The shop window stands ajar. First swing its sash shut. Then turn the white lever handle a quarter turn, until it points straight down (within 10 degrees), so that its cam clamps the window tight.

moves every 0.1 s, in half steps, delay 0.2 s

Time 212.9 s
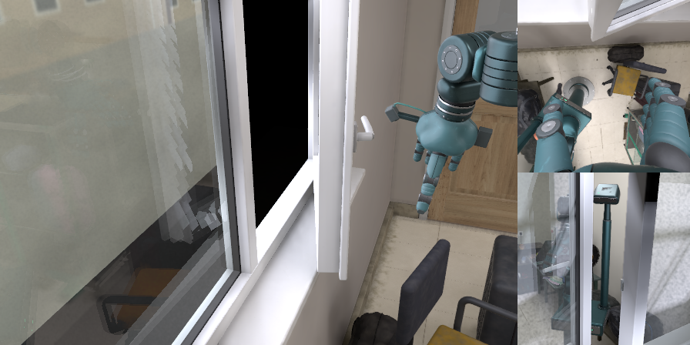C527 R575606448492598520542485589126t500424645i535574647m512574647r488574647l465574647

hold
R501496504502494501500t500503500i500496500m500496500r500496500l500496500
R503492512507486502500t500507500i500493500m500493500r500493500l500493500
R506484523515472502500t500510500i500490500m500490500r500490500l500490500
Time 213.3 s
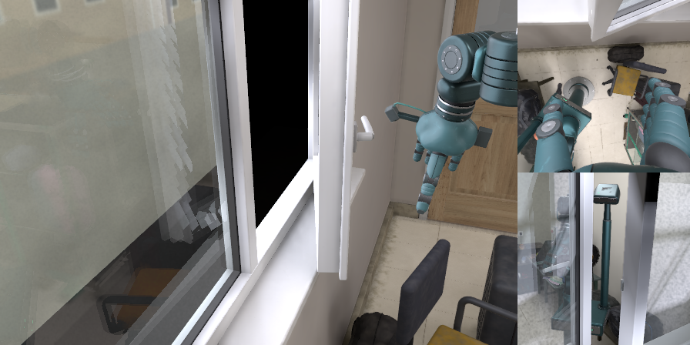C527 R575606448492597521541484590126t500425645i535573647m512573647r488573647l465573647

R508478533522460505500t500510500i500490500m500490500r500490500l500490500
R511470543531450507500t500509499i500489499m500489499r500489499l500489499
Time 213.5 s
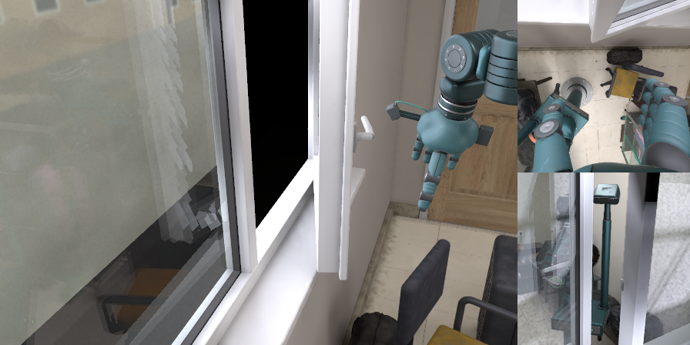C527 R575605450489597524535481592118t500430645i535567647m512567647r488567647l465567647

R512462549537442507500t500508499i500489499m500489499r500489499l500489499
R508460549541438508500t500507500i500489500m500489500r500489500l500489500
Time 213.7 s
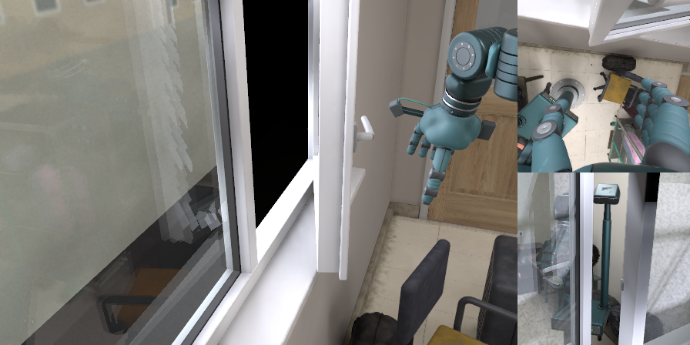C527 R576602454483594530520473594106t500435645i535560647m512560647r488560647l465560647

R507460552545434507500t500506499i500490500m500490500r500490500l500490500
R501464547547436507500t500507499i500489500m500489500r500489500l500489500
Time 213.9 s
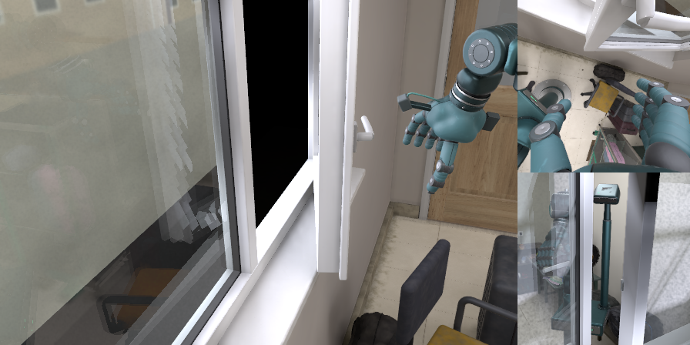C527 R577598459474589538502461592096t500439645i535553646m512553646r488553646l465553646

R497468546547438507500t500508499i500488500m500488500r500488500l500488500
R494472541549438508500t500510500i500488500m500488500r500488500l500488500
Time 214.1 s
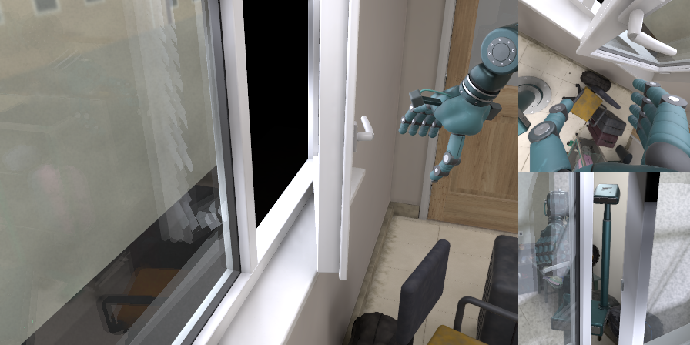C527 R577595464464582544484448584087t500442645i535547647m512547647r488547647l465547647

R489476540550438510500t500510500i500488500m500488500r500488500l500488500
R486478534548440513500t500511500i500490500m500490500r500490500l500490500
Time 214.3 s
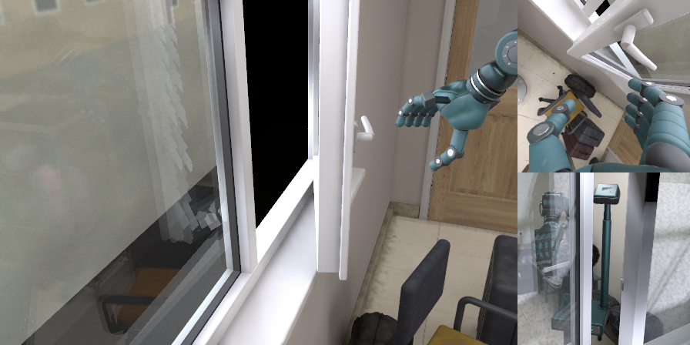C527 R576592468453574548469435570076t500446644i535540647m512540647r488540647l465540647

R482482533549442517500t500511500i500495500m500495500r500495500l500495500
R482484527546446519500t500511500i500496500m500496500r500496500l500496500
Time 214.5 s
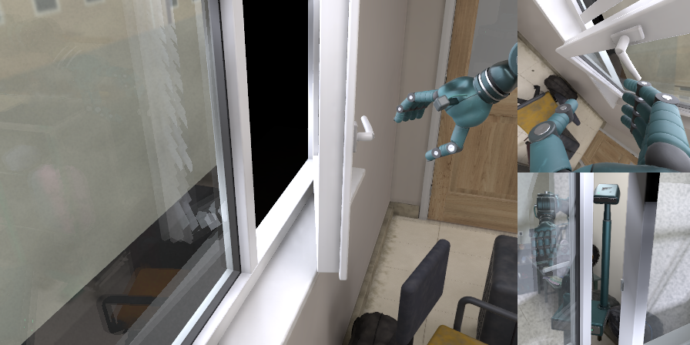C527 R575589471441564549460424551065t500451645i535534647m512534647r488534647l465534647

R485488522540454521500t500510500
R490490517532466521500t500511500
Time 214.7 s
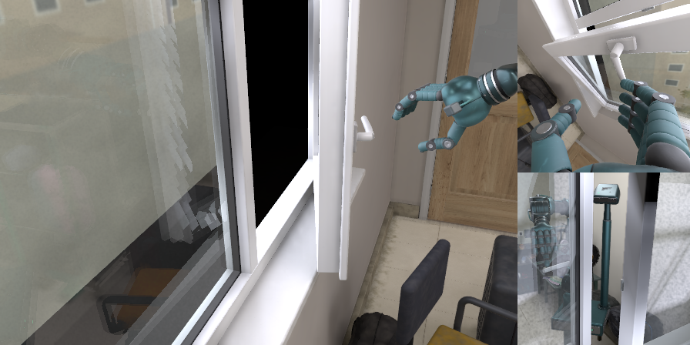C527 R573587474429553546457415531058t500456645i535532647m512532647r488532647l465532647

R495492514525476517500t500503500i500498500m500498500r500498500l500498500
R498494509516486513500t500509498i500495499m500495499r500495499l500495499
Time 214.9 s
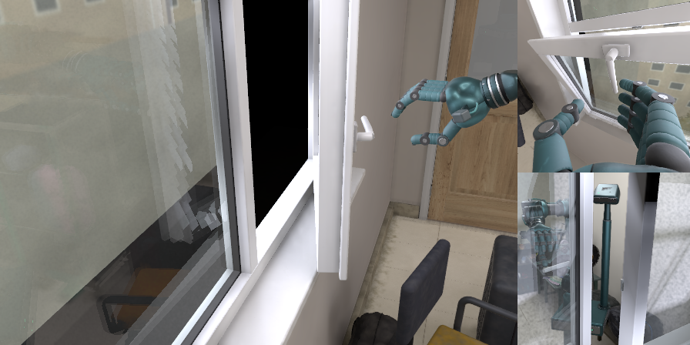C527 R571586476420543542460410515051t500461645i535531647m512531647r488531647l465531647

Rt500502500i500499500m500499500r500499500l500499500
hold
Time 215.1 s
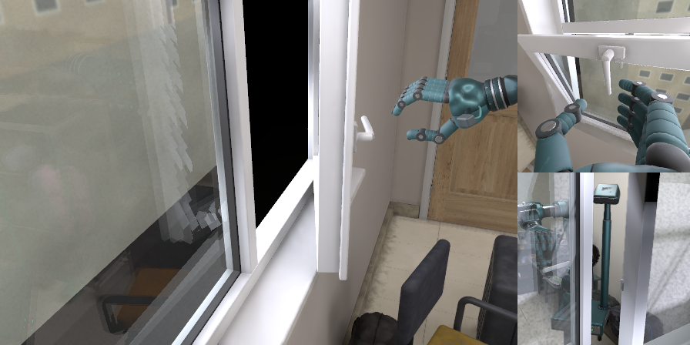C527 R571585477416537540463407507048t500463645i535529646m512529646r488529646l465529646

Rt500506499i500499500m500499500r500499500l500499500
Rt500502500i500502500m500502500r500502500l500502500
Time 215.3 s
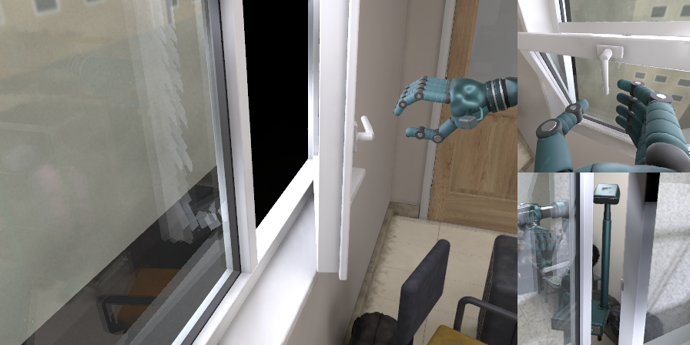C527 R571585477415535540464407507043t500467644i535528646m512528646r488528646l465528646

Rt500502500
hold
R496500501500498500500t500501500i500498500m500498500r500498500l500498500
R483506508500496500500t500505500i500496500m500496500r500496500l500496500
R467512516500492502500t500506499i500498500m500498500r500498500l500498500
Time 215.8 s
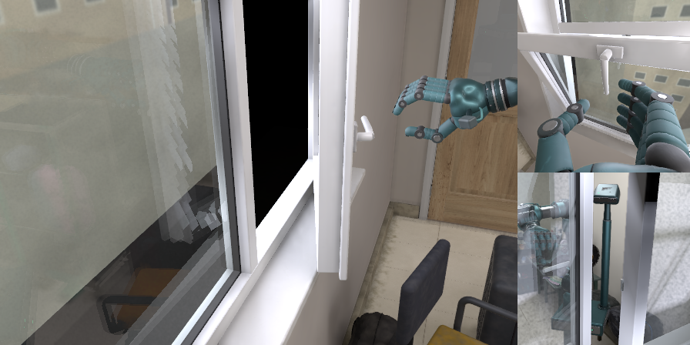C527 R571585477415536540464407507044t500468644i535530646m512530646r488530646l465530646

R450518525499488502500t500501500
R441520529499486502500t500502500i500498500m500498500r500498500l500498500
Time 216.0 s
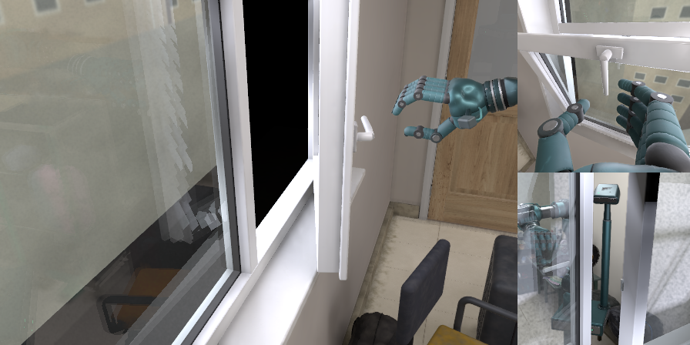C527 R569586478415536538464407506040t500469644i535528646m512528646r488528646l465528646

R443520529499488502500t500506499
R452518524501490504500t500501500i500499500m500499500r500499500l500499500
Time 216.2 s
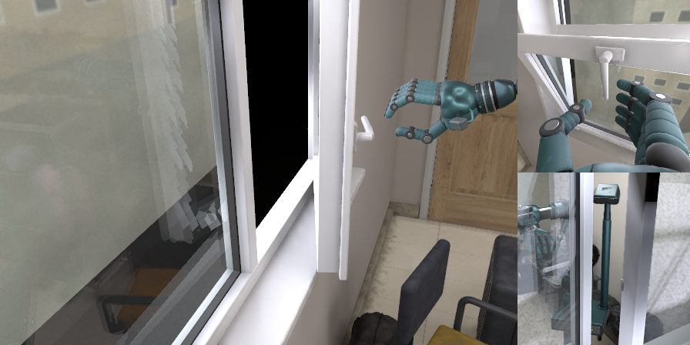C527 R564588480413535535464407505038t500471644i535527646m512527646r488527646l465527646

R466514519500492502500t500504500i500496500m500496500r500496500l500496500
R474510513500494502500t500504500i500496500m500496500r500496500l500496500
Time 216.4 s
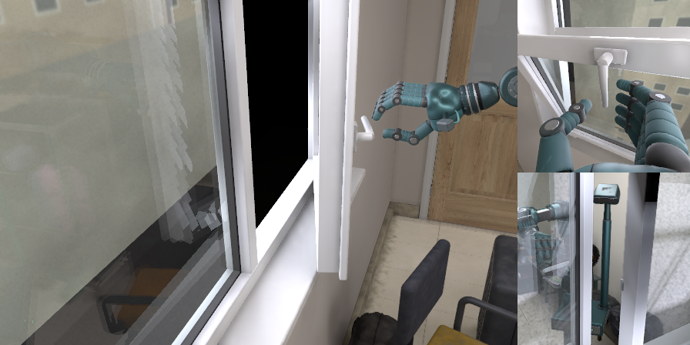C527 R559590482411534531465406504035t500472644i535526646m512526646r488526646l465526646

R485504506i500496500m500496500r500496500l500496500
Ri500496500m500496500r500496500l500496500
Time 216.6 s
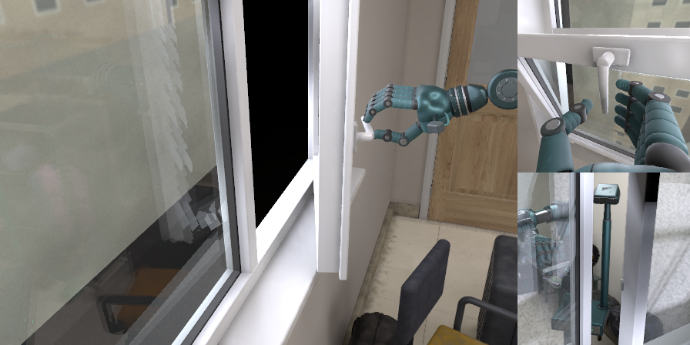C527 R556591484410534529465406503033t500473644i535525646m512525646r488525646l465525646

Rt500503500i500496500m500496500r500496500l500496500
Rt500503500i500496500m500496500r500496500l500496500
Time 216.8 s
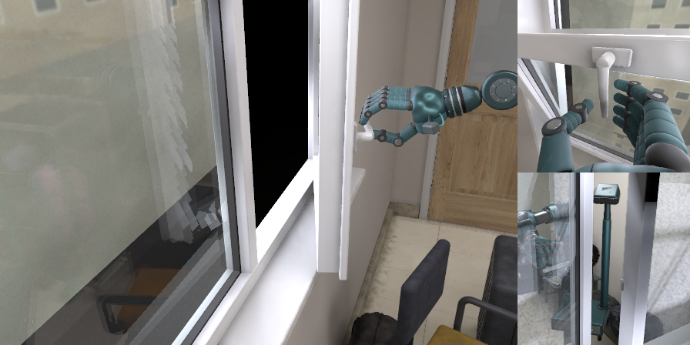C527 R554591485410533528466406503028t500476644i535522646m512522646r488522646l465522646

Rt500503500i500496500m500496500r500496500l500496500
Rt500503500i500496500m500496500r500496500l500496500
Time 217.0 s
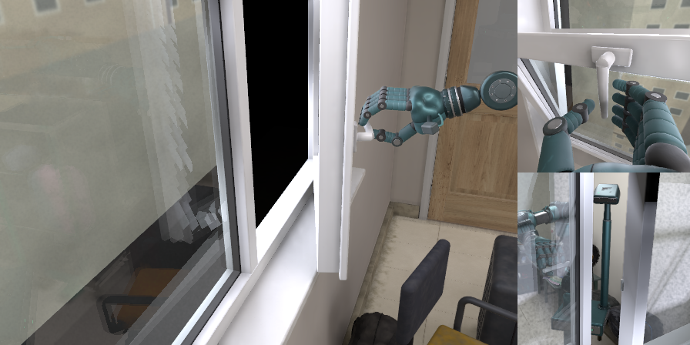C527 R554591485410533528466406503025t500477644i535520646m512520646r488520646l465520646

Rt500503501i500496500m500496500r500496500l500496500
Rt500503501i500496500m500496500r500496500l500496500
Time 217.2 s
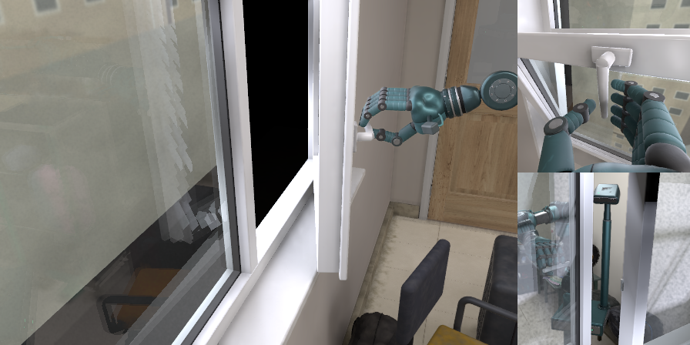C527 R554591485410533528466406503021t500478644i535518646m512518646r488518646l465518646

Rt500503500i500496500m500496500r500496500l500496500
Rt500504500i500496500m500496500r500496500l500496500
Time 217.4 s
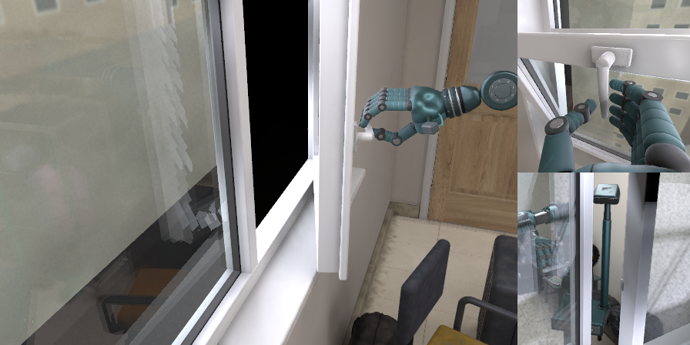C527 R554591485410533528466406503018t500480644i535516646m512516646r488516646l465516646

Rt500505500i500496500m500501500r500496500l500496500
Ri500501500m500501500r500501500l500496500
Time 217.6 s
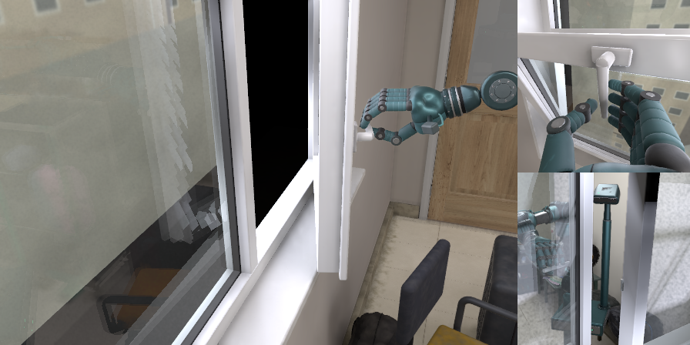C527 R554591485410533528466406503015t500481644i535514646m512514647r488514646l465513646

Rt500504500i500501500r500501500l500496500
Rt500499500l500496500
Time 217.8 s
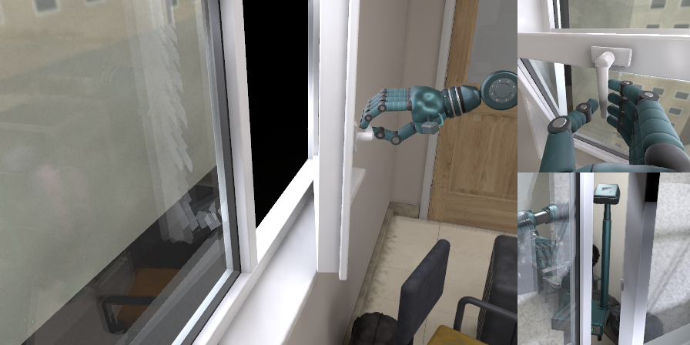C527 R554591485410533528466406503012t500483644i535513647m512514647r488513647l465511646

Rt500501500i500499500m500499500r500499500l500499500
R498500500t500509496i500495498m500496498r500495498l500497498
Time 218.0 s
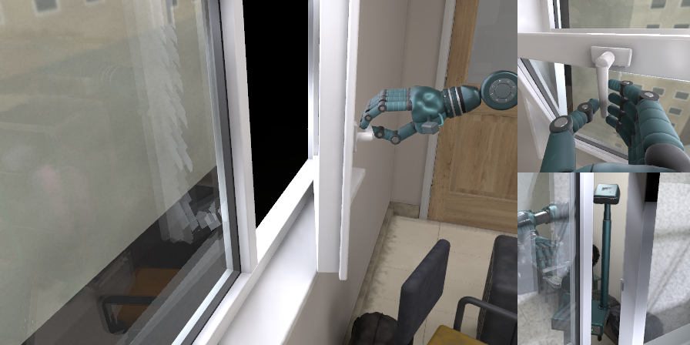C527 R554591485410533528466406503012t500484644i535514647m512515647r488514647l465510647

R490500500500502500500t500506498i500497499m500497499r500497499l500499499
R477500499500506500500i500497499l500498499
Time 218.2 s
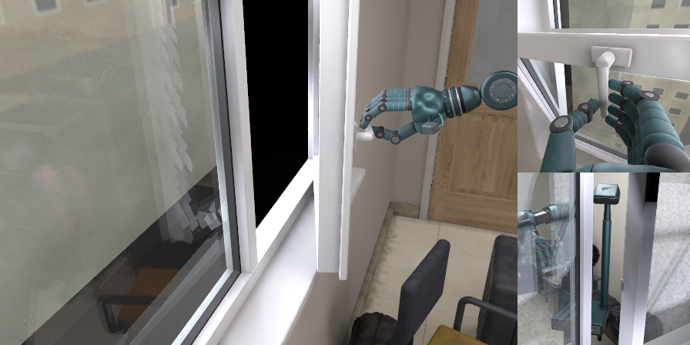C527 R554591485410533528466406502011t500485644i535513647m512514647r488513647l465509647

R463500499500508500500t500505499
R447500501498510500500t500507498r500497500
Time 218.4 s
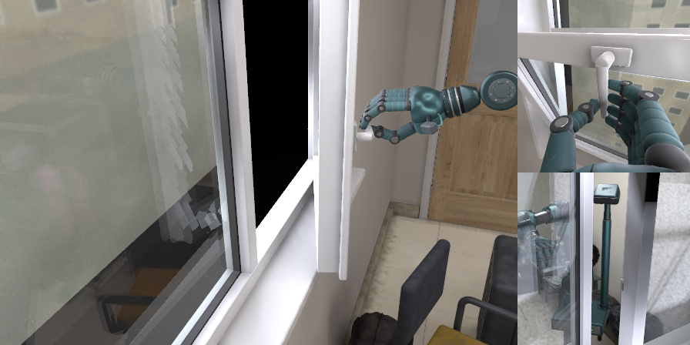C527 R553591485410533530466406503010t500485644i535512646m512514646r488513646l465509646

R433500502498512500500t500508497r500497499l500498499
R423500505500516500500i500497499m500497499l500497499
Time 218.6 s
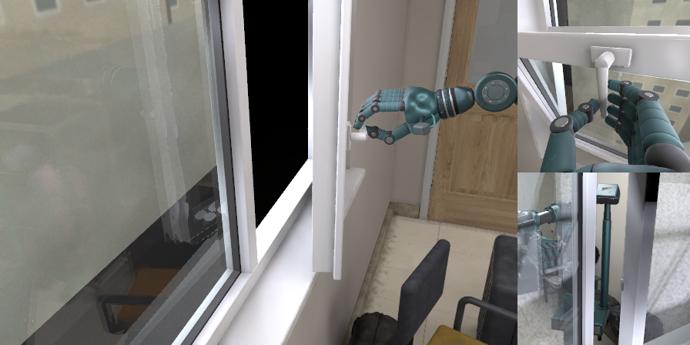C527 R549591485411533532466406504010t500485644i535512646m512514646r488513646l465509646

R415500507500518500500t500509496r500496499
R412500510500520500500
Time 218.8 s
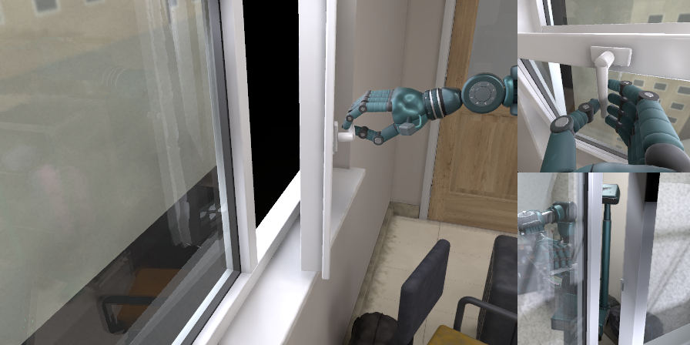C527 R542591485413533536466406506009t500485644i535512646m512514646r488513646l465509646

R411500514500520500500t500510496i500496499m500496499r500496499l500496499
R413500515500520500500
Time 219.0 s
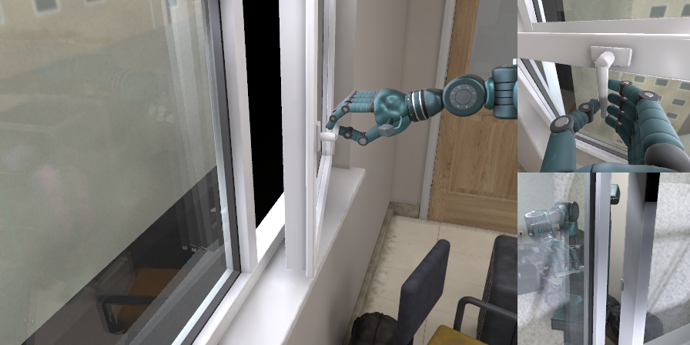C527 R534591486415534541467406508009t500486644i535512646m512514646r488513647l465509646

R422500517500518500500t500512495i500495498r500495498l500495498
R432500517500516500500
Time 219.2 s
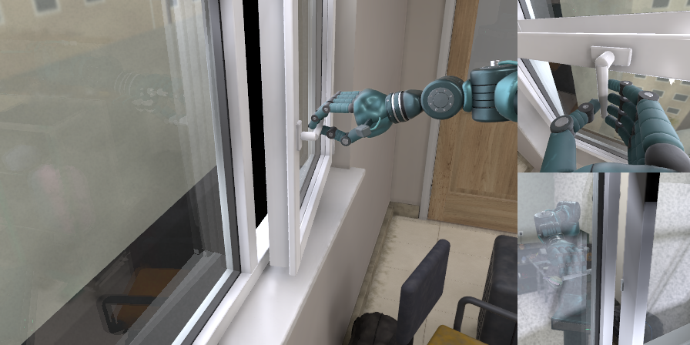C527 R526591488418534547467406510009t500486644i535512647m512513646r488513647l465509646

R446502515500512500500t500514494i500495498m500495498r500494498l500495498
R460500512500510500500
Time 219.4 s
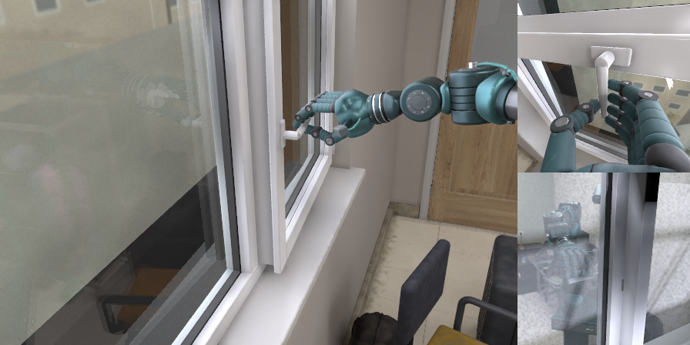C527 R519591489421534551468406512009t500486644i535512646m512513646r488512646l465509646

R473500509t500515493i500494498m500494498l500494498
R481500507500504500500
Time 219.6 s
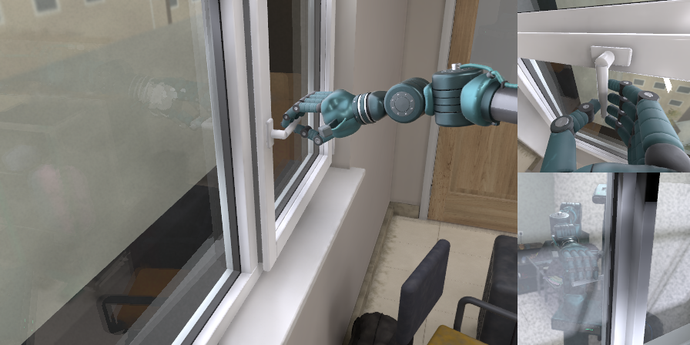C527 R515591491423534554468406513008t500486644i535512646m512513646r488512646l465509646

Rt500516492i500494498m500494498r500493497l500493497
hold
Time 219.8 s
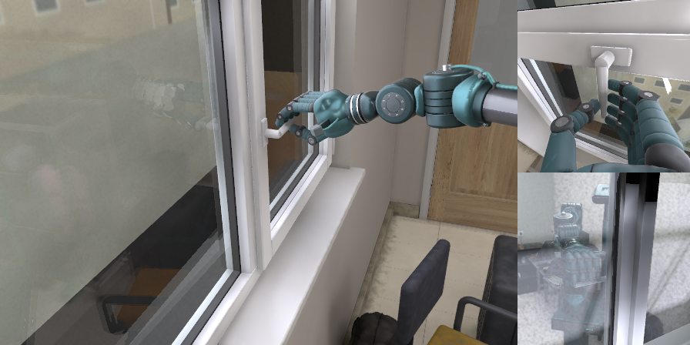C527 R513591491424534555468406514008t500486644i535511646m512513646r488512646l465509646

Rt500519491l500493497
hold
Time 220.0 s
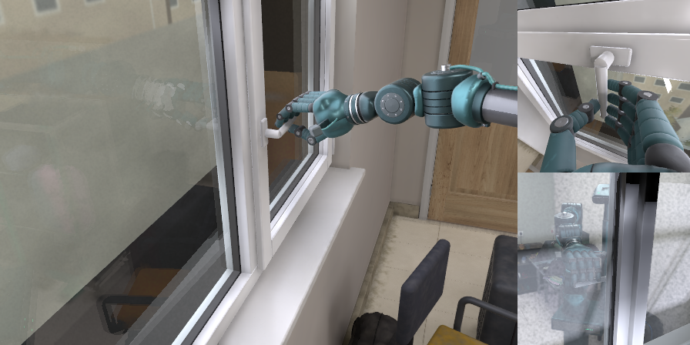C527 R513591491424534556468406514008t500486643i535511646m512512646r488511646l465508646

hold
R493504504495500503500t500520491i500494498m500494498r500493498l500492497
R493510504485500508500
R493518504474498513500
R493524504467498515500
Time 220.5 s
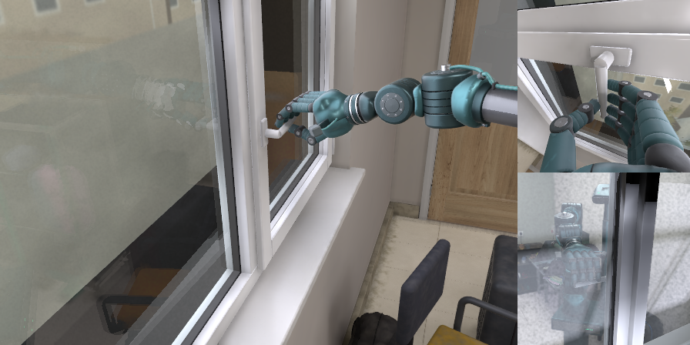C527 R513591491424534555469406515008t500486643i535510646m512512646r488512646l465509646

R492526502461498516500
R492526500459500516500
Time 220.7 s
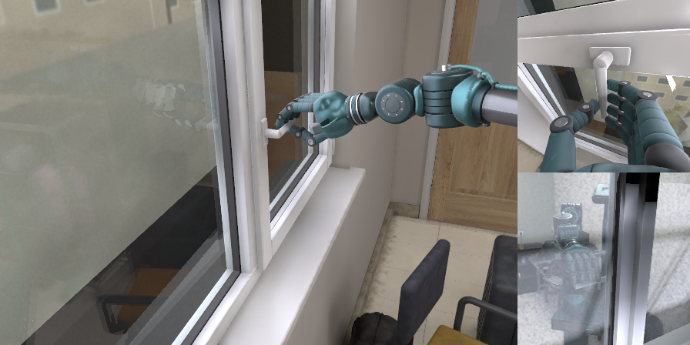C527 R513593491422535552473407523008t500486643i535510646m512512646r488512646l465509646

R491526498459498518500
R489526497459498518500
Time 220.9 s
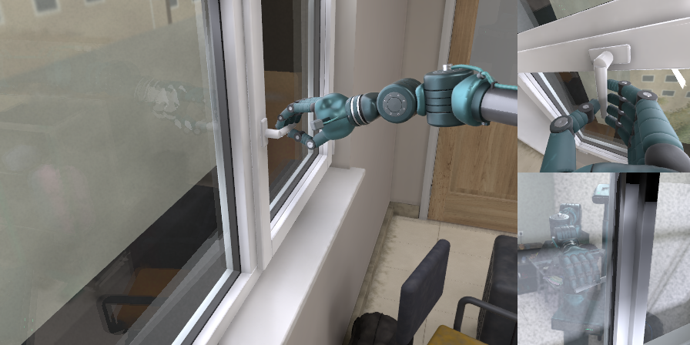C527 R513595491421538548478409535008t500486643i535510646m512512646r488512646l465509646

R488526495459498518500
R488524493461498516500
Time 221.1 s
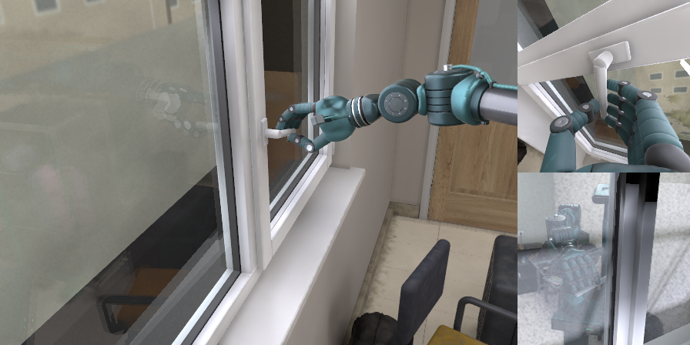C527 R513597490418539543483413546008t500486643i535510646m512512646r488512646l465509646

R488522493461498518500
R487522491459498518500
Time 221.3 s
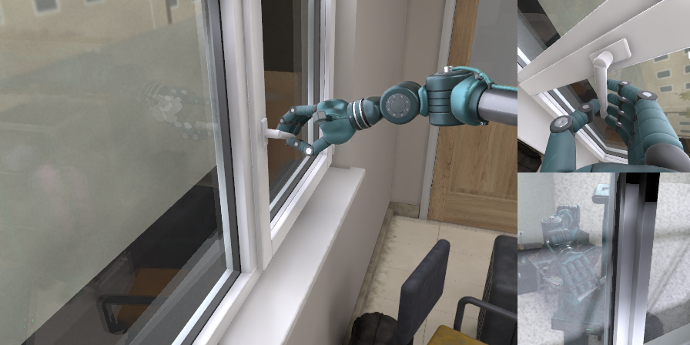C527 R513599490416539538487418556008t500486643i535510646m512512646r488512646l465509646

R487522489457498519500
R484520487459498516500
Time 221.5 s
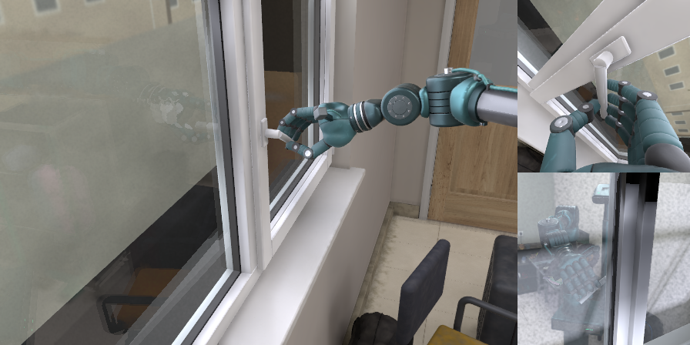C527 R513601489414539533491425566008t500486643i535510646m512512646r488512646l465509646

R484518485459498518500
R484516485459500518500
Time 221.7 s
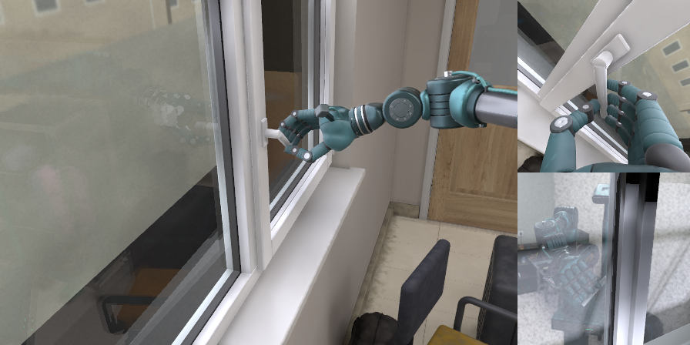C527 R512603487412539528495434575008t500486643i535510646m512512646r488512646l465509646

R484516483459500518500
R484514483459498518500i500495498r500492497l500490496
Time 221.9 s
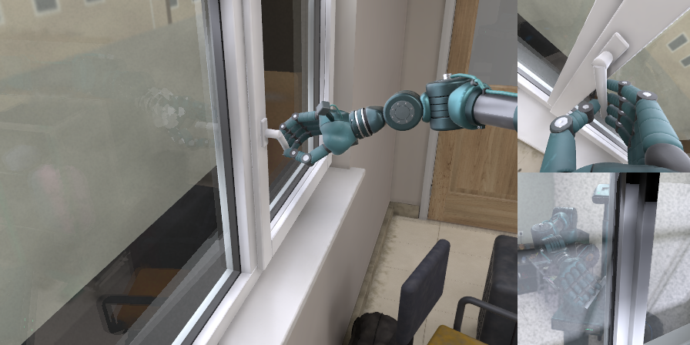C527 R511604486410537524498444583008t500486643i535510646m512512646r488512646l465509646

R483512482459498518500
R483510482460498520500
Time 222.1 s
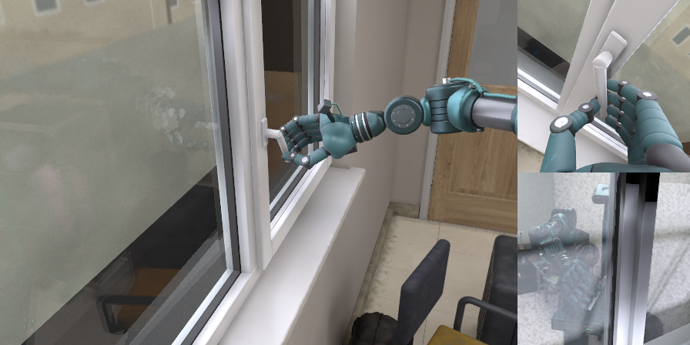C527 R511605484409535520502454589008t500486643i535510646m512512646r488512646l465509646

R483508480460498520500
R481506480460498520500
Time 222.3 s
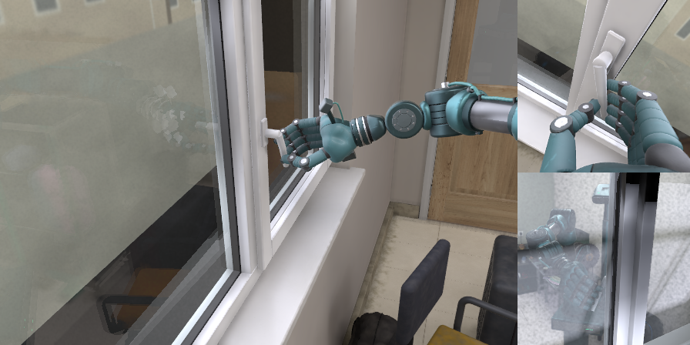C527 R510607483407532515504466594008t500486643i535510646m512512646r488512646l465509646

R480504478459500518500
R481502480459500518500i500494497m500493497l500492497
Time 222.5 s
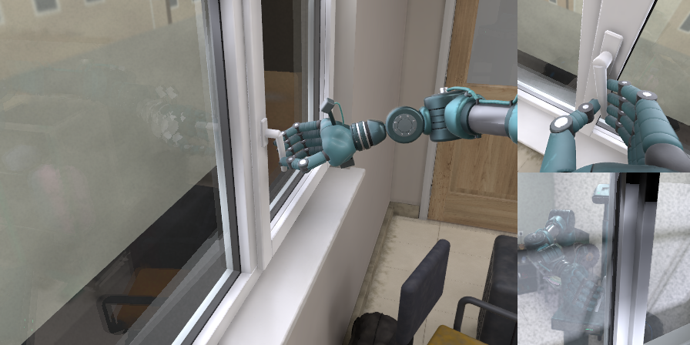C527 R509607481405528511505478598008t500486643i535510646m512512646r488512646l465509646

R483500482463500517500
R484500485471498515500
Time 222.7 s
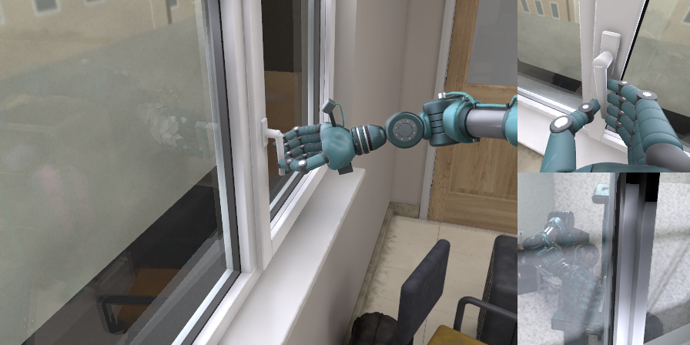C527 R508608479403525508506491599008t500486643i535510646m512512646r488512646l465509646

R485498489480498511500
hold
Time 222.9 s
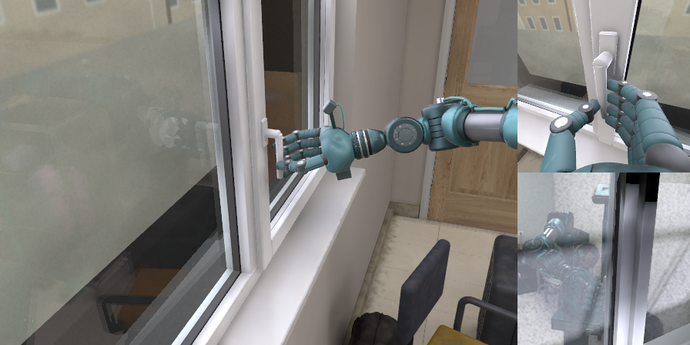C527 R508608477402521506506503600008t500486643i535510646m512512646r488512646l465509646

hold
R486496495499498504500t500519491m500493498
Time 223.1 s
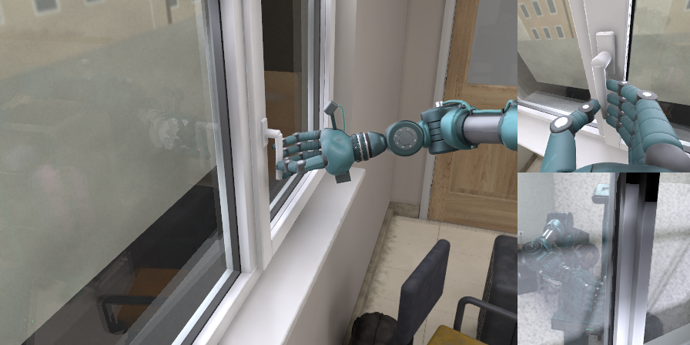C527 R508608477402519505506508600008t500486643i535510646m512512646r488513646l465512646

R489496499508498500500t500509496i500497499m500497499r500496499l500495499
R493496504516498496500t500499500i500501500m500499500r500499500l500500501
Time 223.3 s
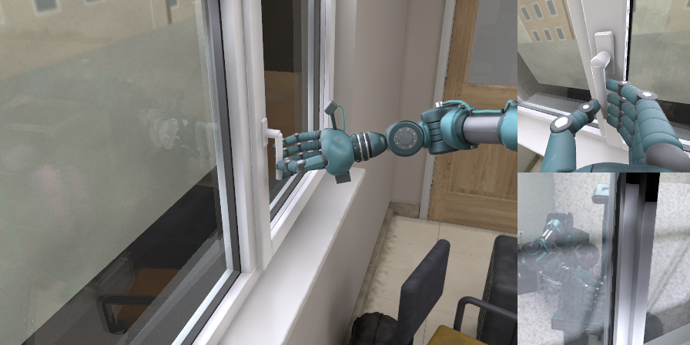C527 R508608477402519505506508599008t500486643i535509646m512512646r488513646l465512646

Rm500501500r500501500l500501500
R493498504506500500500l500503501
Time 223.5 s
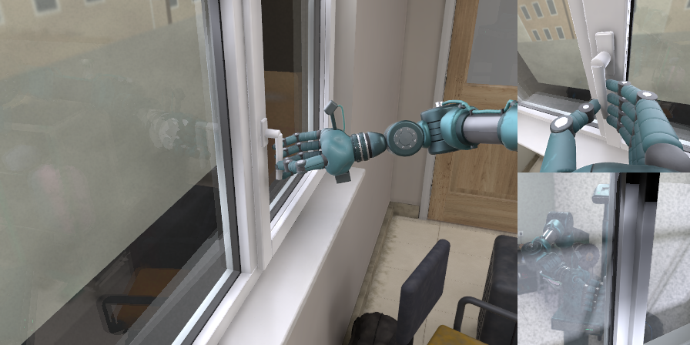C527 R508608477402520505506505600009t500486643i535510646m512512646r488513646l465511646

Rt500501500i500501500m500502500r500502500l500503500
R500500500t500500499i500502500m500502500r500502500l500503500
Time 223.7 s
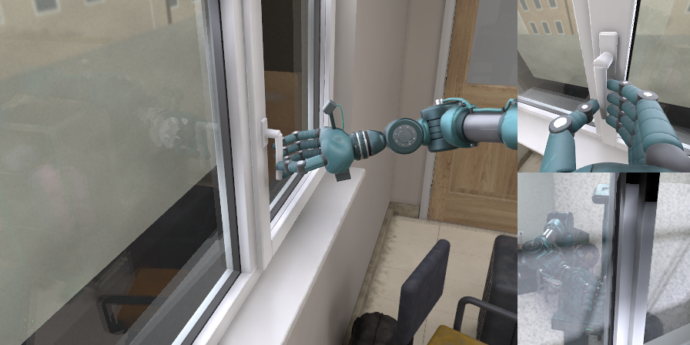C527 R507608477402522505505501600012t500483644i535511646m512513646r488513646l465511647

R506500499500502500500t500496499i500506500m500506500r500506500l500507500
R517500494500504500500t500491499i500511500m500509500r500509500l500510500
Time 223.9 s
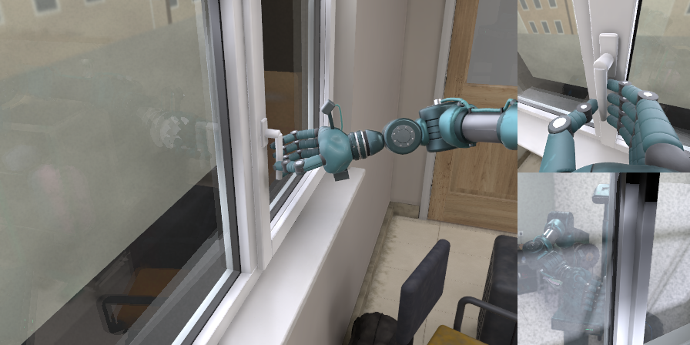C527 R507608477402521506506500600013t500482644i535511646m512514646r488514646l465513647

R535498485500510500500t500486500i500514501m500512501r500512500l500512500
R554498476500518500500t500486501i500515501m500513501r500512501l500513500
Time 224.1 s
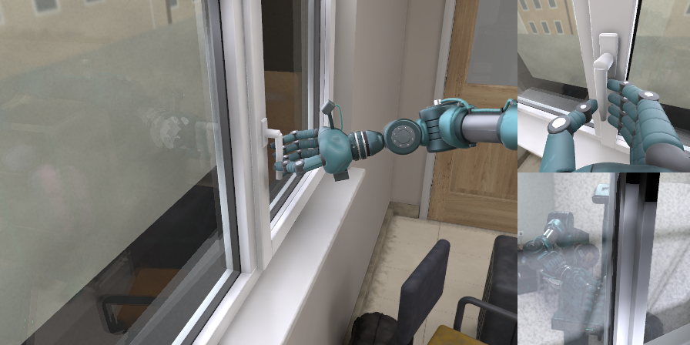C527 R507608477402521506507500600017t500481644i535514646m512516646r488517646l465516647

R572498466500526500500t500490501r500509501
R583500461500528500500i500507500m500506500r500506500
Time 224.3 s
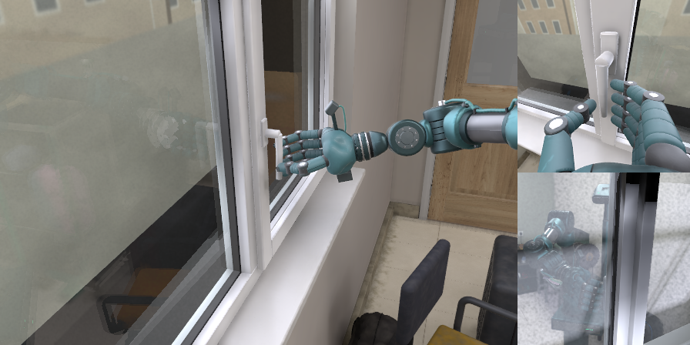C527 R511608476403521510510500599030t500475644i535522646m512523646r488523646l465523647

R587500460500528500500
R580500464500528500500
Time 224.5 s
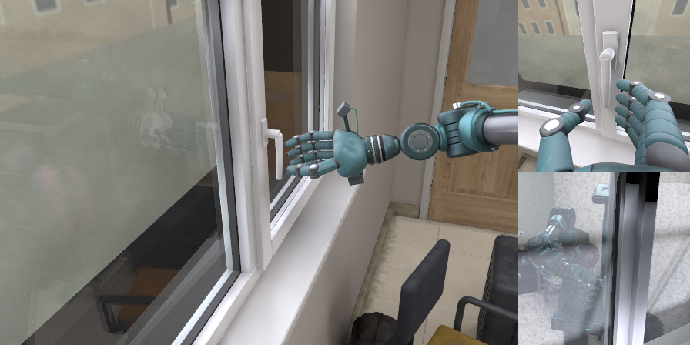C527 R518608473404521518519500598042t500469644i535529647m512529647r488529647l465529647

R563500472500522500500
R546500478500516498500
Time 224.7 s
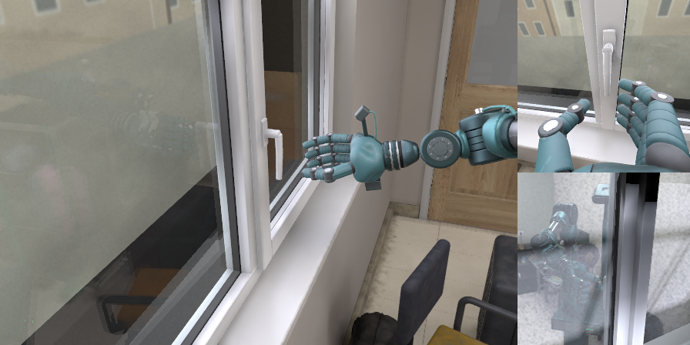C527 R526608469406520527528500596045t500468644i535531647m512531647r488531647l465530647

R524500490
hold
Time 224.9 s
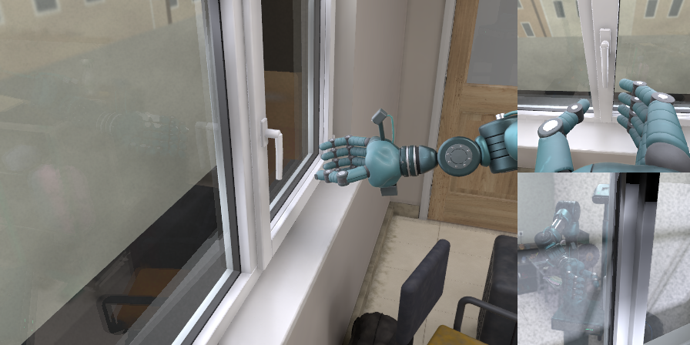C527 R532608467408520534535500594045t500467644i535531647m512531647r488531647l465531647

R502502501500502500500
hold
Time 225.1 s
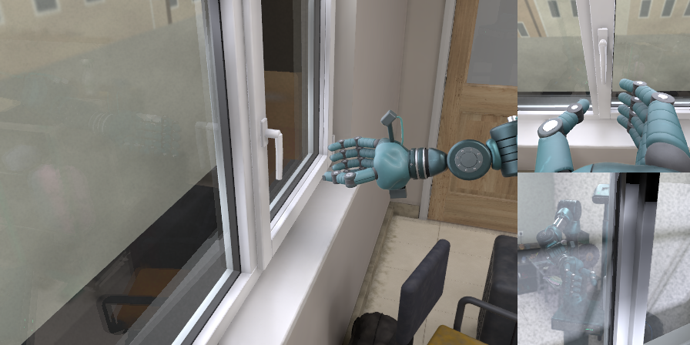C527 R534608466409521536537500593045t500467644i535531647m512531647r488531647l465531647

R500500500
hold
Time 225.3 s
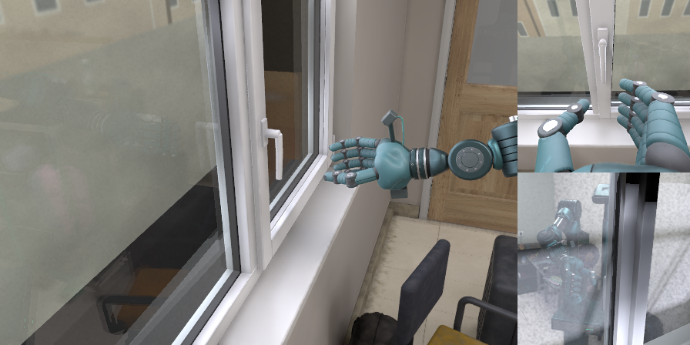C527 R534608466409521536537500593045t500467644i535531647m512531647r488531647l465531647

hold
hold
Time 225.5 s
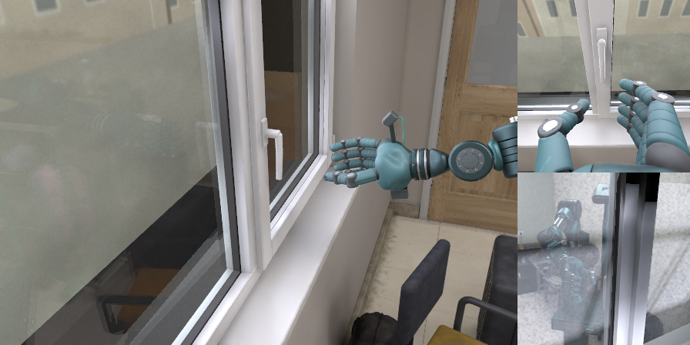C527 R534608466409521537537500593045t500467644i535531647m512531647r488531647l465531647

hold
hold
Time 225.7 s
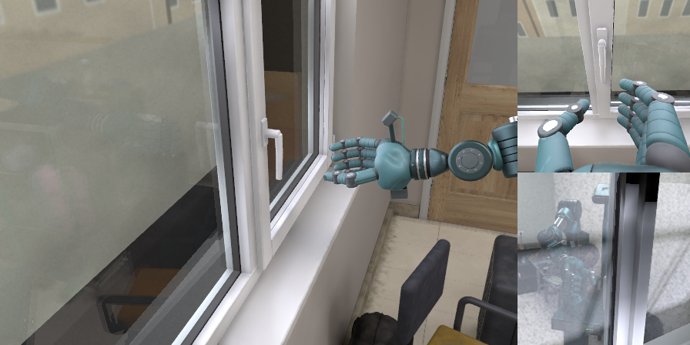C527 R534608466409521537537500593045t500467644i535531647m512531647r488531647l465531647

hold
hold
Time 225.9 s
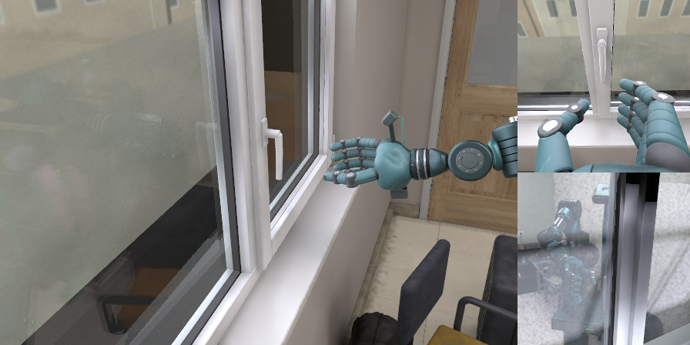C527 R534608466409521537537500593045t500467644i535531647m512531647r488531647l465531647

hold
hold
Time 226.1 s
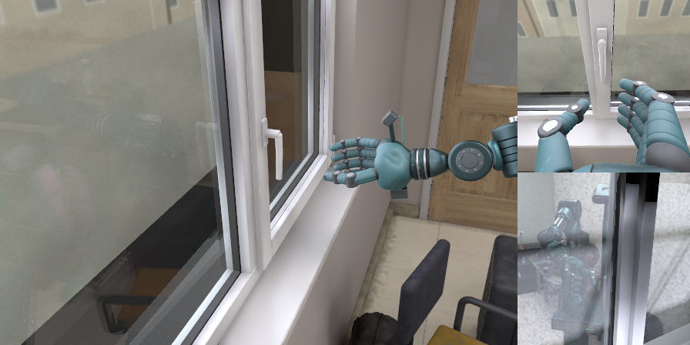C527 R534608466409521537537500593045t500467644i535531647m512531647r488531647l465531647

done
